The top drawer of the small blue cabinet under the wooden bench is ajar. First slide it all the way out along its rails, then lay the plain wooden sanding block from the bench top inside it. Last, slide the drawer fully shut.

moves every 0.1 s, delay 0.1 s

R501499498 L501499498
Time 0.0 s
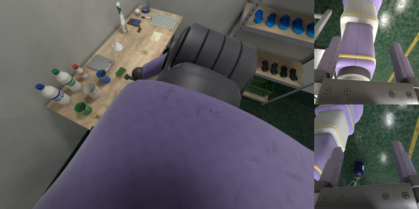C568 R484640322500600500542500591068e531562320 L456643260500600500542500591068e474587208 E435568

E509490
E530464
E556434
E575412
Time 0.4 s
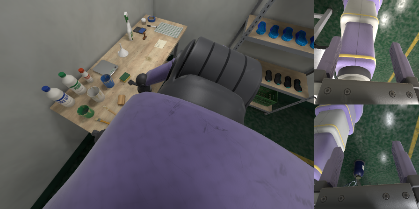C563 R490642322500600500548500588068e537564316 L458645262500600500549500587068e472589208 E439563

E577409
E561428
hold
hold
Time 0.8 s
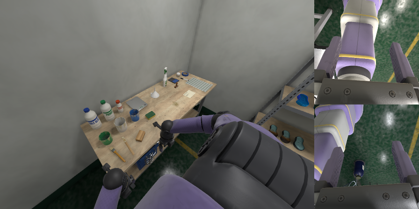C542 R517649316500600500572500569068e560571297 L469652269500600500572500569068e466596213 E456542

hold
hold
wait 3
L500500499
R500502498 L500502499
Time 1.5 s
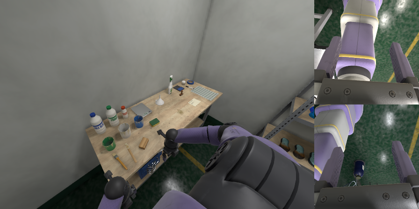C540 R520649316500600500574500567068e562571295 L470652270500600500575500567068e466596214 E458540

R500505498e499508500 L500505498e500506502
R500508498e500512500 L500509498e500511501
R500511499e500514500 L500512498e500513502
R500514499e499516500 L500514498e500515502
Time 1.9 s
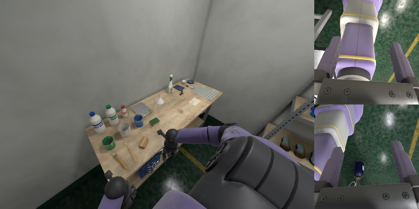C540 R520649316500600500574500567068e562571294 L470653270500600500575500567068e466596214 E458540

R500517498e499519500 L499517498e500518502
R500520498e499522499 L499520498e500519502
R500523498e498523499 L500523498e500519503
R500524498e497524499 L500524499e500519503
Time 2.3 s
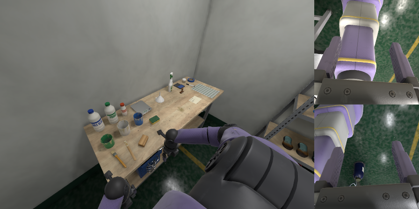C540 R520650316500600500574500567068e562571294 L470653270500600500575500567068e466595214 E458540

R500521498e498523499 L500521499e500519503
R500518498e499521500 L500519498e500519502
R500518498e499520500 L500518498e500519501
R500518498e499520500 L500518498e500519502
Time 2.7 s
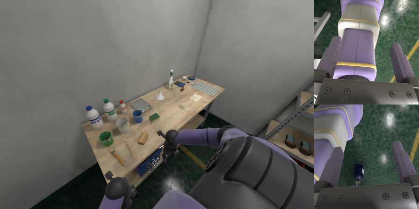C540 R520651315500600500574500567068e562572293 L470654270500600500575500567068e466595214 E458540

R500519499e499520500 L500519498e500519502
R500518499e499520501 L500518499e500519502
R500518498e499520500 L500519499e500520502
R500520498e499521500 L500520499e500520502
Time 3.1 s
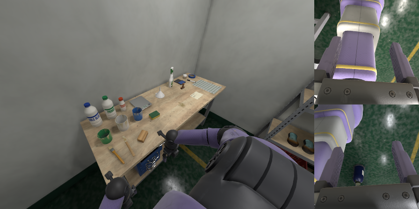C540 R520651316500600500574500567068e562572293 L470654270500600500575500567068e466595214 E458540

R500519498e499521500 L500519498e500520502
R500517498e500520500 L500518498e500520501
R500519498e499521500 L500520498e500520502
R500520499e498521500 L500520498e500520502
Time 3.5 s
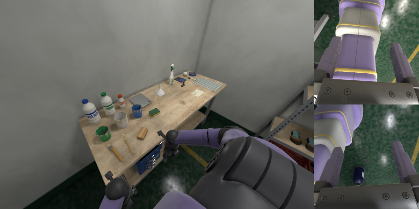C540 R520651315500600500574500567068e562573293 L470654269500600500575500567068e466596214 E458540

R500519499e499520501 L500519499e500519502
R500518499e499520501 L500518499e500519502
R500518498e499520500 L500518499e500520502
R500520498e499521500 L500520498e500520502
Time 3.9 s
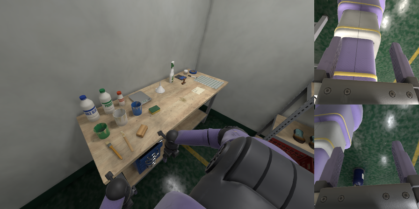C540 R520651315500600500574500567068e562572293 L471654269500600500575500567068e466595214 E458540

R500520499e499521500 L500520498e500520502
R500518499e499520500 L500519498e500520502
R500518498e500520501 L500518499e500520502
R500520498e499521500 L500520499e499520502
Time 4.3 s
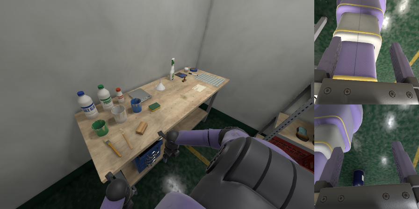C540 R521651315500600500574500567068e562573292 L471654269500600500575500567068e467595214 E458540

R500519498e499521500 L500520499e499520502
R500519498e499521500 L500520498e500520502
R500519499e499520501 L500519498e500520501
R500519499e499520501 L500519499e500520502
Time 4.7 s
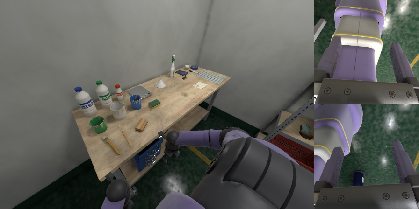C540 R521651314500600500574500567068e563573292 L471654268500600500575500567068e467595213 E458540

R500519499e499521500 L500520499e500520502
R500520498e499521500 L500520499e500520502
R500519498e499520501 L500519498e500520501
R500518499e499520501 L500518499e499520501
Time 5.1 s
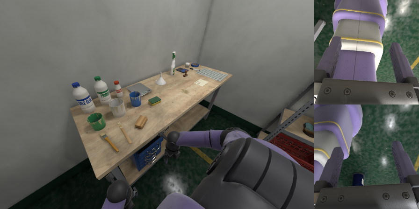C540 R522651314500600500574500567068e563573292 L472654268500600500575500567068e467596213 E458540

R500519499e499521501 L500519499e499520502
R500519499e499521501 L500520499e500520502
R500518499e499520501 L500519498e500520501
R500519498e499520501 L500519498e500520501
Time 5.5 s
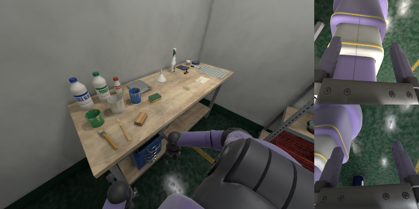C540 R522651313500600500574500567068e564572291 L473654267500600500575500567068e468596212 E458540

R500519498e499520501 L500519499e499520502
R500519499e499521500 L500519499e499520502
R500518499e500520500 L499518499e500520501
R500516498e501518502 L500516499e500520501
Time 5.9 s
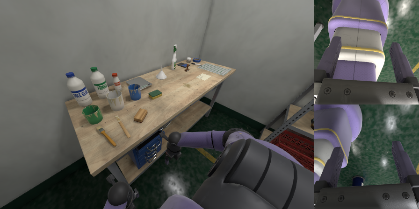C540 R523651312500600500574500567068e565572291 L473654266500600500575500567068e468596211 E458540

R500513498e501516502 L500513499e499520501
R500509499e501513501 L500510499e499515501
R500506499e499508500 L500507498e499508501
R500504499e499505500 L500504498e500503501
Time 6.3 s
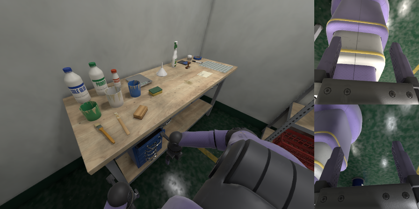C540 R523649312500600500574500567068e566572290 L474652266500600500575500567068e469597210 E458540

R500501499 L500501499
hold
hold
hold
R500501499 L500501499
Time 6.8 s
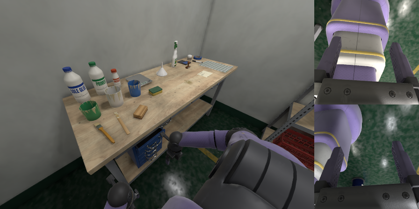C540 R524649312500600500574500567068e566572290 L474652266500600500575500567068e469597210 E458540

R500504498e499506500 L500504498e500504501
R500509498e499511500 L500509498e499510501
R500514499e499516500 L500514499e499515502
R500518499e499519500 L500519499e500518502
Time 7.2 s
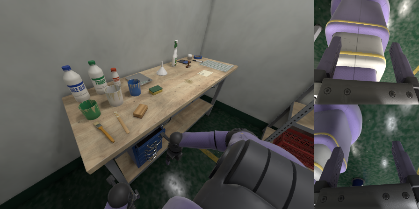C540 R524649311500600500574500567068e567572290 L474652265500600500575500567068e469596210 E458540

R500522499e498522500 L500523499e500520502
R500524499e497524500 L500525499e500521502
R500523498e498523500 L500523499e500521502
R500520498e499521501 L500520498e499520501
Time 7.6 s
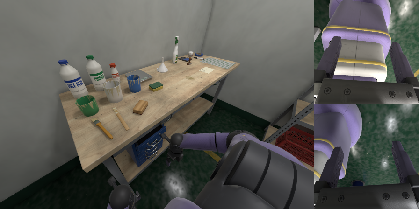C540 R525651310500600500574500567068e567572289 L475654264500600499575500567068e470596209 E458540

R500519499e499520501 L500520498e499520501
R501518499e499520501 L500519499e499520502
R501519498e499520501 L500519499e499520502
R500519499e499520502 L500518499e500520502
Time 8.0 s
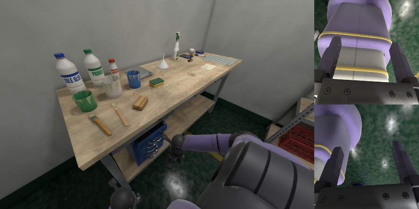C540 R526651309500600500574500567068e568573288 L476654263500600500575500567068e470597208 E458540

R500519499e498520502 L500519499e500520502
R500518499e499519502 L500519499e499520502
R500519499e499520502 L500519499e499520502
R500518499e499520502 L500518499e499520501
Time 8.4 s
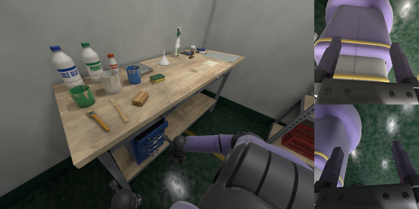C540 R527651307500600500574500567068e569571287 L478654261500600500575500567068e471596206 E458540

R500518499e499520502 L500519499e499520501
R500519499e499520502 L500520499e499520502
R500518499e499520502 L500519499e499520502
R500518499e499520502 L500519499e500520501
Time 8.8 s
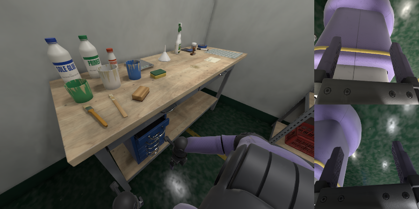C540 R529651306500600500574500567068e571572286 L479654260500600500575500567068e472598205 E458540

R500519499e499520502 L500519499e500520502
R500519499e499520502 L500518499e499520502
R500519499e499520502 L500519499e499520502
R500517499e499519502 L500518499e499520502
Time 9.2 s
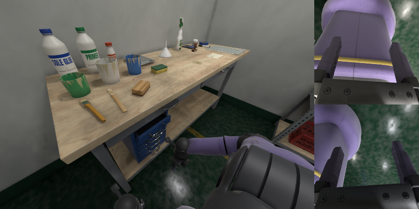C540 R530650304500600500574500567068e572570285 L481653258500600500575500567068e474597203 E458540

R500513499e501516503 L500514500e499520501
R500508499e501511503 L499509500e499516501
R500504499
R500501499
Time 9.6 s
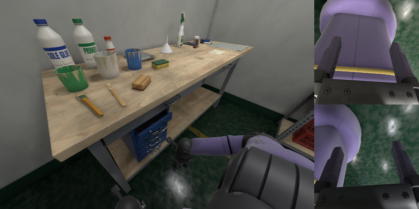C540 R532648303500600500574500567068e574569284 L482651257500600500575500567068e475597201 E458540

hold
hold
R498498501499503502462
R497495502499506505500
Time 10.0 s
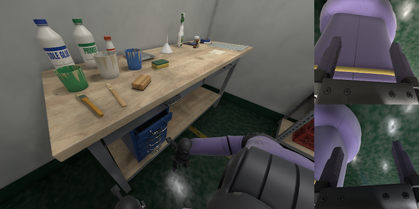C540 R531648303499600499575501566068e574570284 L482651257500600500575500567068e475598202 E458540

R495493504498510508500
R493491508497513510500
R493490510497513511500
R493490511498513512500
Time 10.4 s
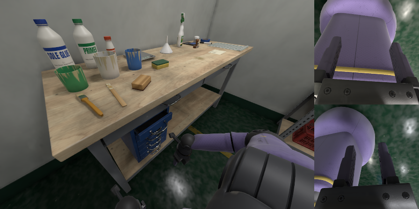C540 R529645306486599497584513553030e576567285 L482651257500600500575500567068e475598202 E458540

R493490512498514512500
R493489512497514512500
R494488511497514512500
R494489511498514512500
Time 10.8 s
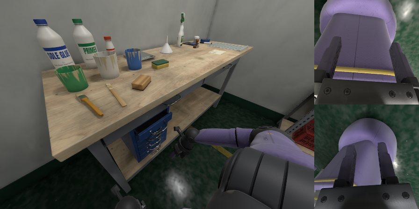C540 R525641312467595498589531533030e578564285 L482651257500600500575500567068e475598202 E458540

R494489511498513512500
R495488511498513512500
R496488510498513512500
R496488510498514512500
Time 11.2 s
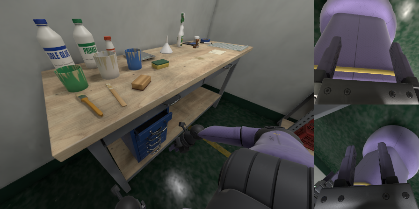C540 R523636316452588502587547516030e579562284 L482651257500600500575500567068e475598202 E458540

R496487510498514512500
R496487510498513512500
R497487511498513512500
R497487511498513512500
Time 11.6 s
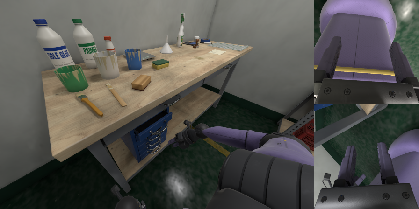C540 R521630322437576512576564494030e581564280 L482651257500600500575500567068e475598202 E458540

R498487510498514512500
R498486510499514512500
R498486511499513513500
R498486511498513513500
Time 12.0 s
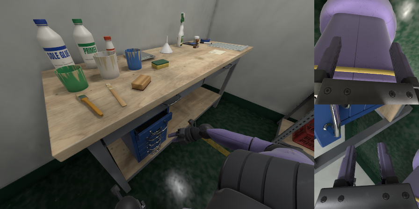C540 R520624328427564524560577477030e582567274 L482651257500600500575500567068e475598202 E458540

R499486510498513512500
R499487509499512511500
R499489507499510510500
R499492505499507507500
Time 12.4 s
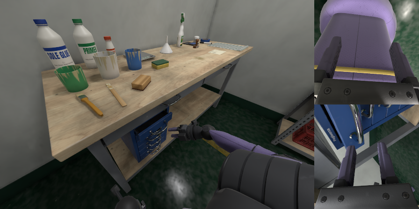C540 R520619332423553536542584466030e581572270 L482651257500600500575500567068e475598202 E458540

R500496502500504503500
R500498500
hold
hold
hold
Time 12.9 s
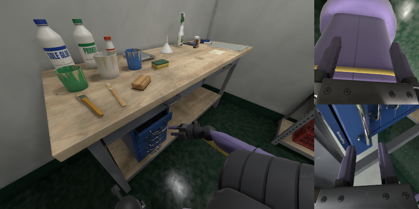C540 R520618334422548541534586463030e580573268 L482651257500600500575500567068e475598202 E458540

hold
R500499498
R500498497
R500498498
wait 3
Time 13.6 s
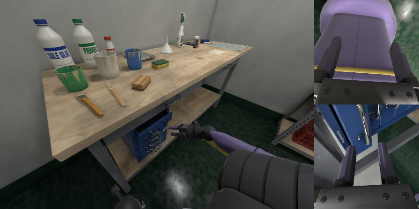C540 R520617333422548541534586463030e581573268 L482651257500600500575500567068e475598202 E458540

R493503502
R486507505
R482509508
R480511509
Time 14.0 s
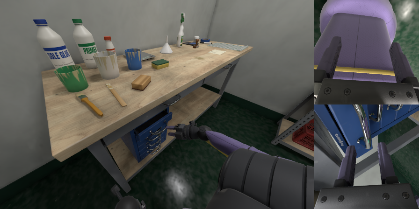C540 R517619335422548541534586463030e578575270 L482651257500600500575500567068e475598202 E458540

R482510508
R485508506
R488506505
R491504504
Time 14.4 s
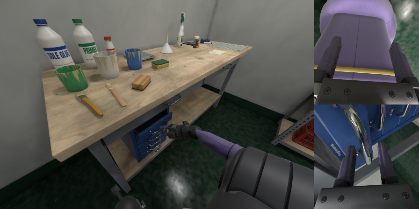C540 R508624339422548541534586463030e572579275 L482651257500600500575500567068e475598202 E458540

R495502501
hold
hold
R500499499500500500470
hold
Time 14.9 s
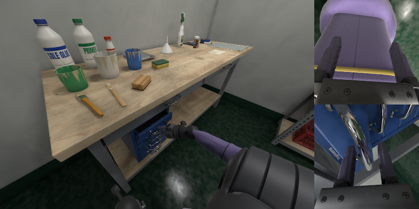C540 R506626340422548541534586463030e569580276 L482651257500600500575500567068e475598202 E458540

hold
hold
hold
hold
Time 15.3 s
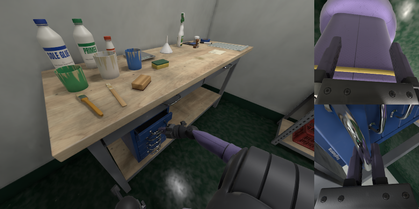C540 R506626340422548540534586462012e569580276 L482651257500600500575500567068e475598201 E458540

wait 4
R501497499
hold
hold
R505497494
R511497488
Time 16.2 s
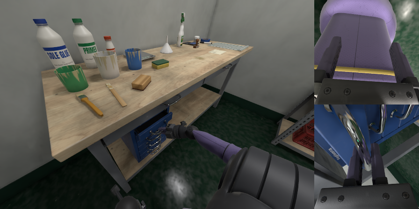C540 R506626340422548540533586462012e569580276 L482651257500600500575500567068e475598201 E458540

R519497479
R525497472
R529498467
R531498465
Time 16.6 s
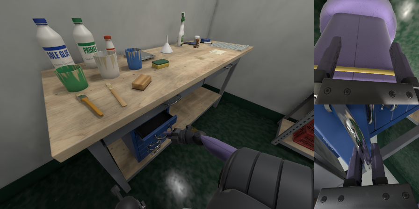C540 R514626331422548541533586462012e576579266 L482651256500600500575500567068e475598201 E458540

R532498465e512492466
R532498465e509491466
R532498464e506491465
R532499464e503490467
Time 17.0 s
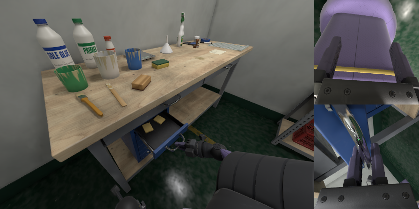C540 R528625315422548541533587462012e581575249 L482651256500600500575500567068e475598201 E458540

R532499465e501489470
R530499467e499490474
R525499473e499491481
R519499479e500493487
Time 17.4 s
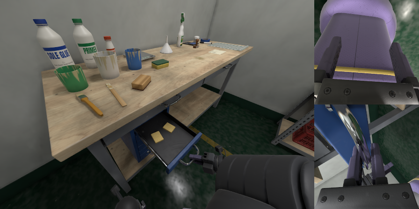C540 R542625300422547541533587463012e581571235 L482651257500600500575500567068e475598202 E458540

R514499484e500495491
R512499487e500495493
R510499489
R509499490
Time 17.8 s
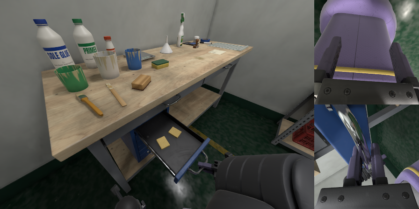C540 R549625293422547540533587463012e581569230 L482651257500600500575500567068e475598202 E458540

R506499494
hold
hold
R504499496
R505499494
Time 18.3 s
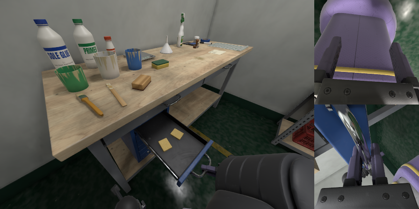C540 R551625291422547540533587462012e581568228 L482651257500600500575500567068e475598202 E458540

R506499494
hold
R505499494
hold
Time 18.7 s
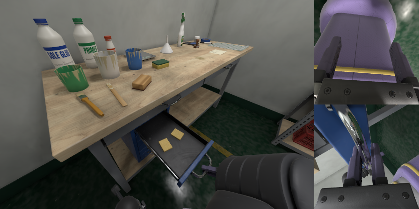C540 R551625290422547541533587463012e581568227 L482651257500600500575500567068e475598201 E458540

R505499494500499499518
hold
hold
hold
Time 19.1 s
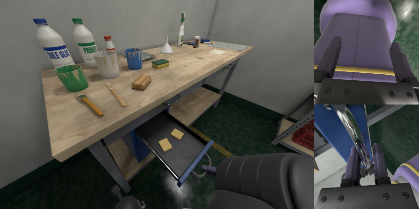C540 R552625290422548541533587463024e581568228 L482651257500600500575500566068e475598201 E458540

R500500500500500500500
R498500501
R500498499
R508494495
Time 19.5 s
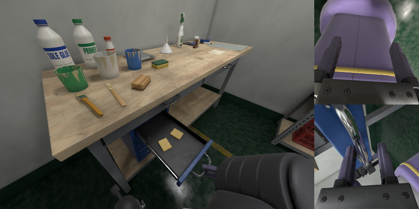C540 R552626290422548541533586463030e580568228 L481651257500600500574500567068e475598202 E458540

R515488493501500499500e500495494 L501499499
R510477501502498496500e499494492
R502467513503495493500e500496496
R495463522505494491500e502499502
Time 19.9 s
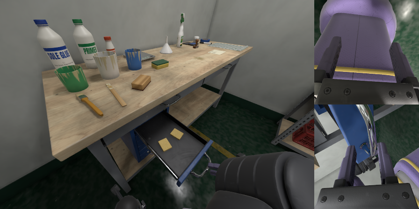C540 R556618290423550539538586465030e580565225 L482651257500600500575500567068e475598202 E458540

R490462526505494490500e503502507
R487461527504495490500e504505513
R485460527504496489500e505507518
R484460526503497489500e509504525
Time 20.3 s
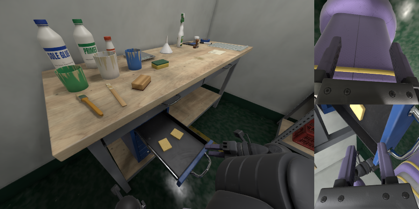C540 R552601302429560536554580474030e582565228 L482651257500600500575500567068e475598202 E458540

R483461525503497489500e512500532
R481461524502498488500e513497539
R479461524501499488538e516487545
R476462522501499488500e512484553
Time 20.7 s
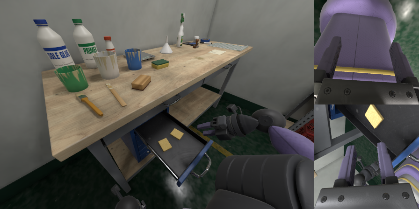C540 R544584313440572535569569478030e587565241 L482651257500600500575500567068e475598202 E458540

R473463521501500488500e505484559
R471464520501501488500
R470466518501501488500
R467468517501502488500
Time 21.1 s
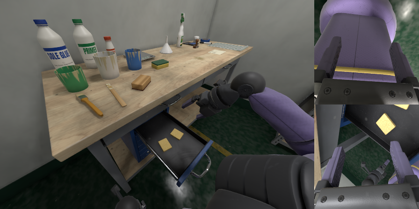C540 R533569322455582535581554478068e590556267 L482652257500600500575500567068e475598202 E458540

R464470516501502487500
R461473515501502487500
R459475514501503487500
R458479512502503487500
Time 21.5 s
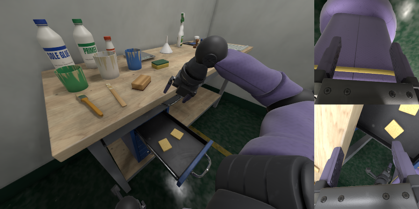C540 R516556330474590536590536475068e579538292 L482652257500600500575500567068e475598201 E458540

R457482511502503487500
R455485511502503486500
R455489511503503486500e438467513
R456492510504503487500e438472505
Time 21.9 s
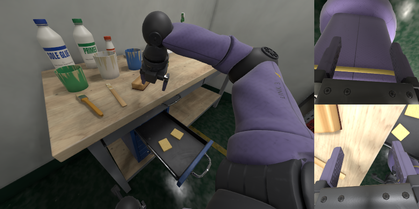C540 R497549335496592539594516471068e555522306 L482651257500600500575500567068e475598201 E458540

R459494509504502488500
R467496507503502491500
R477497504502501494500
R488498501502500497500
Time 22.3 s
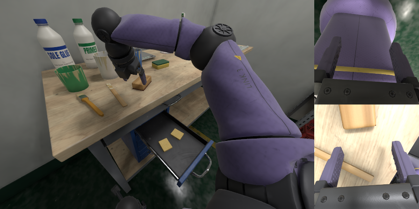C540 R482547339512590542594502467068e531513307 L482651257500600500575500567068e476598201 E458540

R497499500501500499500
hold
hold
R503501506499500501500
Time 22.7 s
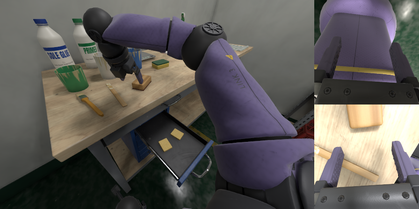C540 R479547340515589543594500467068e526512306 L482651257500600500575500567068e475598201 E458540

R506504514498500501500
R509506522496500501500
R511507526496500502500
R510510523497500501500
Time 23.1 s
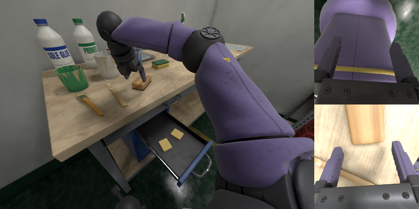C540 R482550348514591538594500467068e526514307 L482651257500600500575500567068e475598201 E458540

R508512517498500501500
R506513513
R505514510500500500500
R503512506
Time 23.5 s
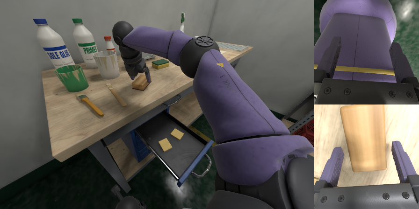C540 R485555356512593535594500467068e526518308 L482651257500600500575500567068e475598201 E458540

R502509504
R502505501
hold
hold
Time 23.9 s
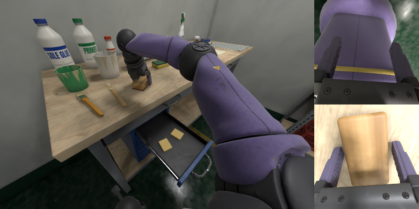C540 R486559358513593535594500467068e526520309 L482651257500600500575500567068e475598201 E458540

R500499498500500500460
R500499498500500500460
R500499498500500500460
R501499498500500500460
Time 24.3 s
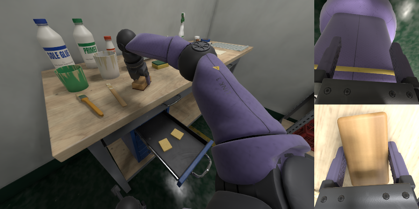C540 R486559359513593535594500467055e526520309 L482651257500600500575500567068e475598201 E458540

R501499498501500500490
R500499498501500500490
R500499498500500500490
hold
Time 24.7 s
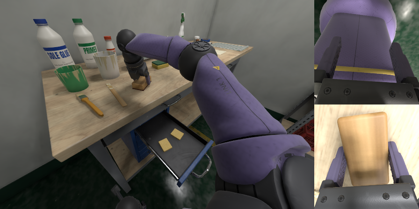C540 R486559359513593536594500467055e526520309 L482651257500600500575500567068e475598201 E458540

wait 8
R501499497
hold
R500499497
hold
hold
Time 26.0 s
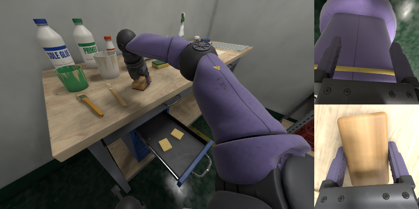C540 R486559358513593535594500467055e526520309 L482651257500600500575500567068e475598201 E458540

R501489495
R504478490
R515476480500503500500
R527480471500505500500
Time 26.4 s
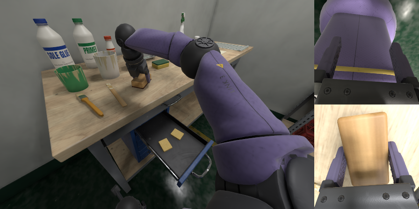C540 R486555356512593536594500467055e527518308 L482651256500600500575500567068e475598201 E458540

R536486466500506500500
R539491465499508500500
R541496465499508499500e539498491
R542501466499507499500e539499488
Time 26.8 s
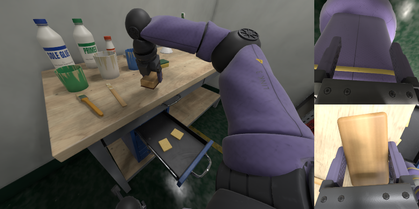C540 R500548343515592535591501459055e545515307 L482651257500600500575500567068e475598201 E458540

R542509468499508499500e539505487
R541518471498508499500e536513488
R536528477498507500500e532525491
R531537482499507500500e527537494
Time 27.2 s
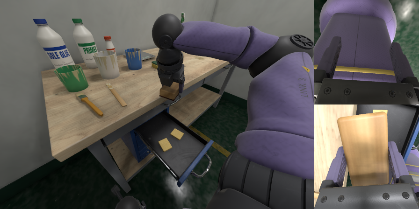C540 R517551331519592534587501450055e564518301 L482651257500600500575500567068e475598201 E458540

R526543486499508499500
R522546489499508499500
R518548490500507500500
R516548489500507500500
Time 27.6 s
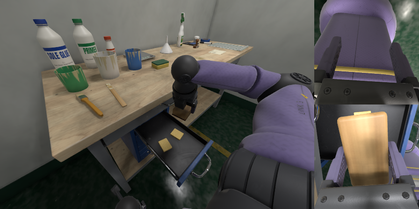C540 R531571324523593530580500440055e574535298 L482651257500600500575500567068e475598201 E458540

R515547488500507500500
R514547488500506500500
R513546487500506500500e507512490
R512542486500506500500e504505494
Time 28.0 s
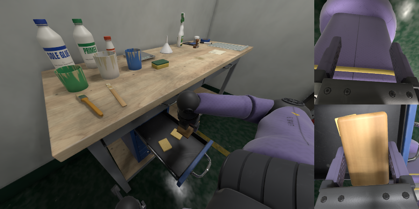C540 R537594320526593527573500432055e579547292 L482651257500600500575500567068e475598201 E458540

R510533488500505500500e502503497
R507522491500503501500e501504497
R504510495500502501500e500502499
Re499499501
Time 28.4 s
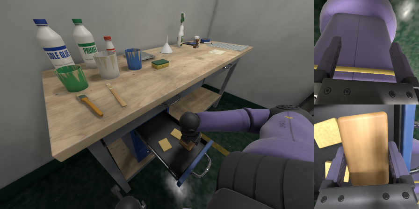C540 R542608316528593525568500427055e580549289 L482651257500600500575500567068e475598201 E458540

R500499499
hold
hold
hold
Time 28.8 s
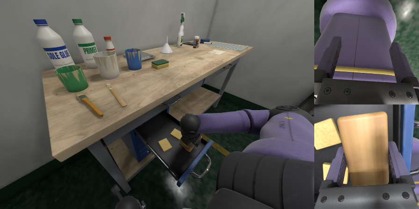C540 R542610315528593525567500426055e580549289 L482651257500600500575500567068e475598202 E458540

hold
R500498499
R500498500
hold
R500499499
hold
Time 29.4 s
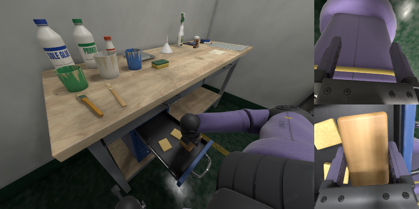C540 R542610316528593525567500426055e580549289 L482651257500600500575500567068e475598202 E458540

hold
R500507499
R501516499e490490513
R501520499e494506505
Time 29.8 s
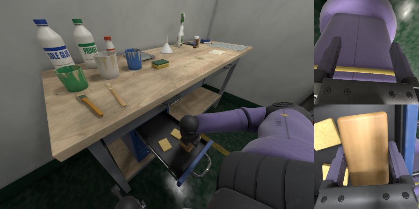C540 R542613316528593525567500426055e579548291 L482651257500600500575500567068e475598202 E458540

R500521499e498525494
R499518498e499525492
R500514498
R500511498
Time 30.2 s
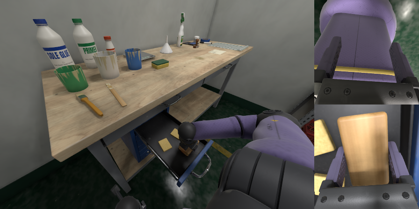C540 R542622315528593525567500426055e578554290 L482651257500600500575500567068e475598201 E458540

R500508498500500500510
R500504499500500500508
hold
hold
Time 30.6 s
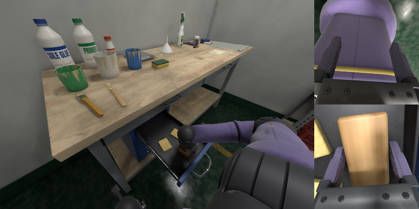C540 R542625316528593525567500426063e578558289 L482651257500600500575500567068e475598201 E458540

hold
hold
R501481499
R502465498e503464512
R504471496499499501500e506472503
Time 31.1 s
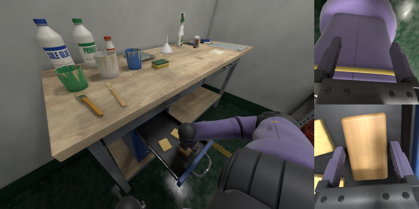C540 R542620316528593525567500426063e578555290 L482651257500600500575500567068e475598201 E458540

R507482496498498501500e511496488
R510486496498499501500e514510479
R511487496498499501500e512512478
R511487496498499501460e510509480
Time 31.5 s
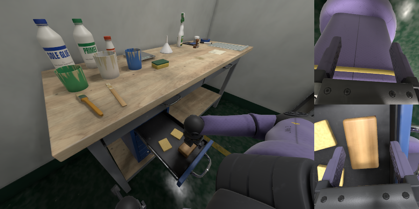C540 R544612314525594523568500427063e583551286 L482651257500600500575500567068e475598201 E458540

R522492493497498502460e514507469
R539498488496497503460e517514447
R549502485496497503460e511519438
R549505484496498502460e503518443
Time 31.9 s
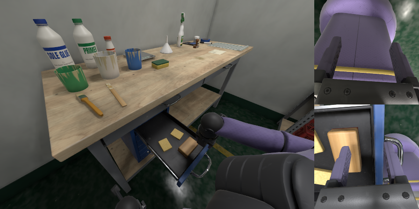C540 R558609311520596519571499430039e589556269 L482651257500600500575500567068e475598202 E458540

R537512487497498501469e494520461
R520523493e491520480
R506528499e492516496
R498527504500499499500e493513506
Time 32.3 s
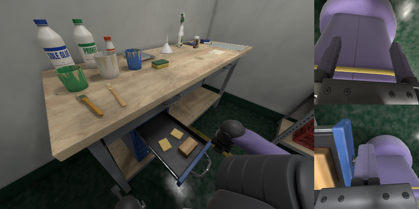C540 R571617307517597515573498432000e588564250 L482651257500600500575500567068e475598202 E458540

R492519509501498499500
R486507514503496498500
R482500518505493497500
R479499522508489497500
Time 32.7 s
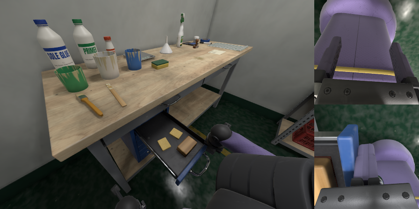C540 R566624313519596519576497435000e585569255 L482651257500600500575500567068e474598202 E458540

R478499524510486497500
R477498525510485496500
R476498525510485496500
R475498525511485496500e493502521
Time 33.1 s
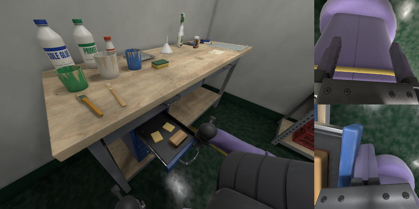C540 R556624324519591536588500453000e583572263 L482651257500600500575500567068e475598202 E458540

R476498525511485498500
R477499525511485500500
R477499524511485502500
R477498523511485503500
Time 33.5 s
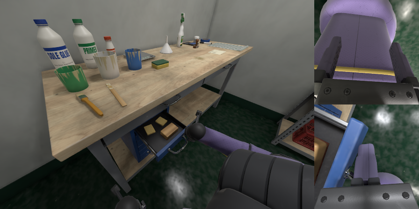C540 R546624336511583555597504474000e580573271 L482651257500600500575500567068e475598202 E458540

R477498523511485503500
R477498524511484503500
R478499524511484503500
R478499523510485505500
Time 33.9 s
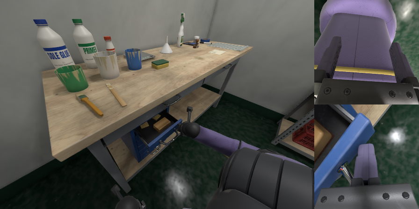C540 R535624347493573568599510499000e576575274 L482651257500600500575500567068e475598202 E458540

R477499522509485506500
R478499522508485507500
R478499522508485508500
R478498522508485508500
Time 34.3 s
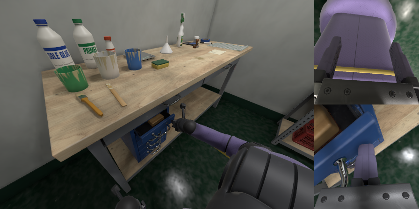C540 R525624358470561573595518524000e572576280 L482651257500600500575500567068e475598202 E458540

R481498519507486507500
R485498516506489506500
R488498513504492505500
R489498510503493505500
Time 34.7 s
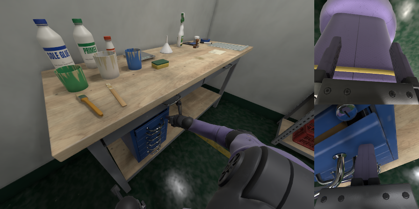C540 R517624366450550571587523544000e566573289 L482651257500600500575500567068e475598201 E458540

R491498509502494504500
R493498507502495503500
R496497504
hold
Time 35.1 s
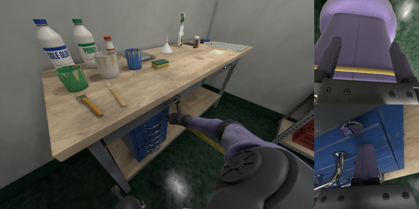C540 R514624370442545568581526553000e560570296 L482651257500600500575500567068e475598202 E458540

L499500500
R497497502
hold
hold
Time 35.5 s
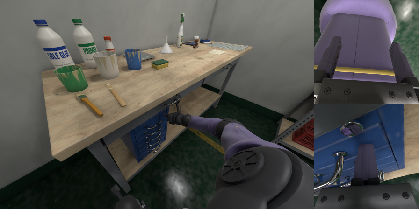C540 R514624370441545567581526553000e559569297 L482651257500600500575500567068e474598202 E458540

R501496498
R506495491
R516493480
R526490469500500501500
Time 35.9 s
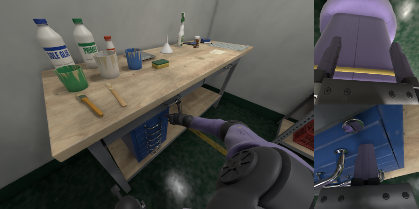C540 R516623367442545568581526552000e563569295 L482651257500600499575500567068e475598201 E458540

R529489464
R529488464500500500540
R525489470501500500540
R519492478501500500540
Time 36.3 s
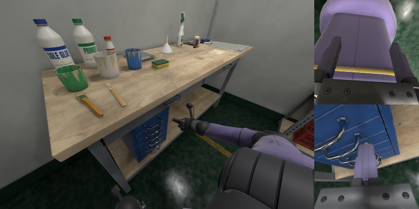C540 R529619353441545567581527552000e578566283 L482651257500600500575500567068e475598201 E458540

R511495486500500500540
R504497494500500500540
R501499498500500500539
hold
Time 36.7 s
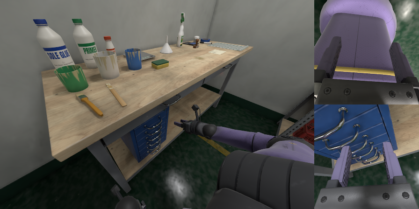C540 R533617349441545568581526553051e583563277 L482651257500600500575500567068e475598202 E458540

hold
R500498498
hold
hold
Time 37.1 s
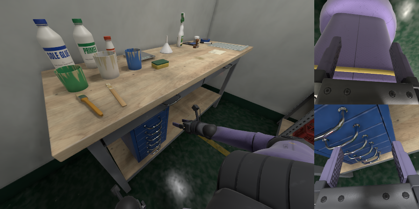C540 R533617349441545567581526553068e583563277 L482651257500600500575500567068e475598201 E458540

hold
hold
hold
hold
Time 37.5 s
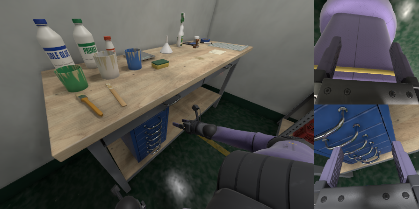C540 R533617349441545567581526553068e583563277 L482651257500600500575500567068e475598201 E458540

hold
hold
hold
hold
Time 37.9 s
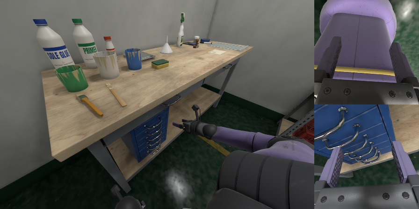C540 R533617349441545567581526553068e583563277 L482651257500600500575500567068e475598201 E458540

done
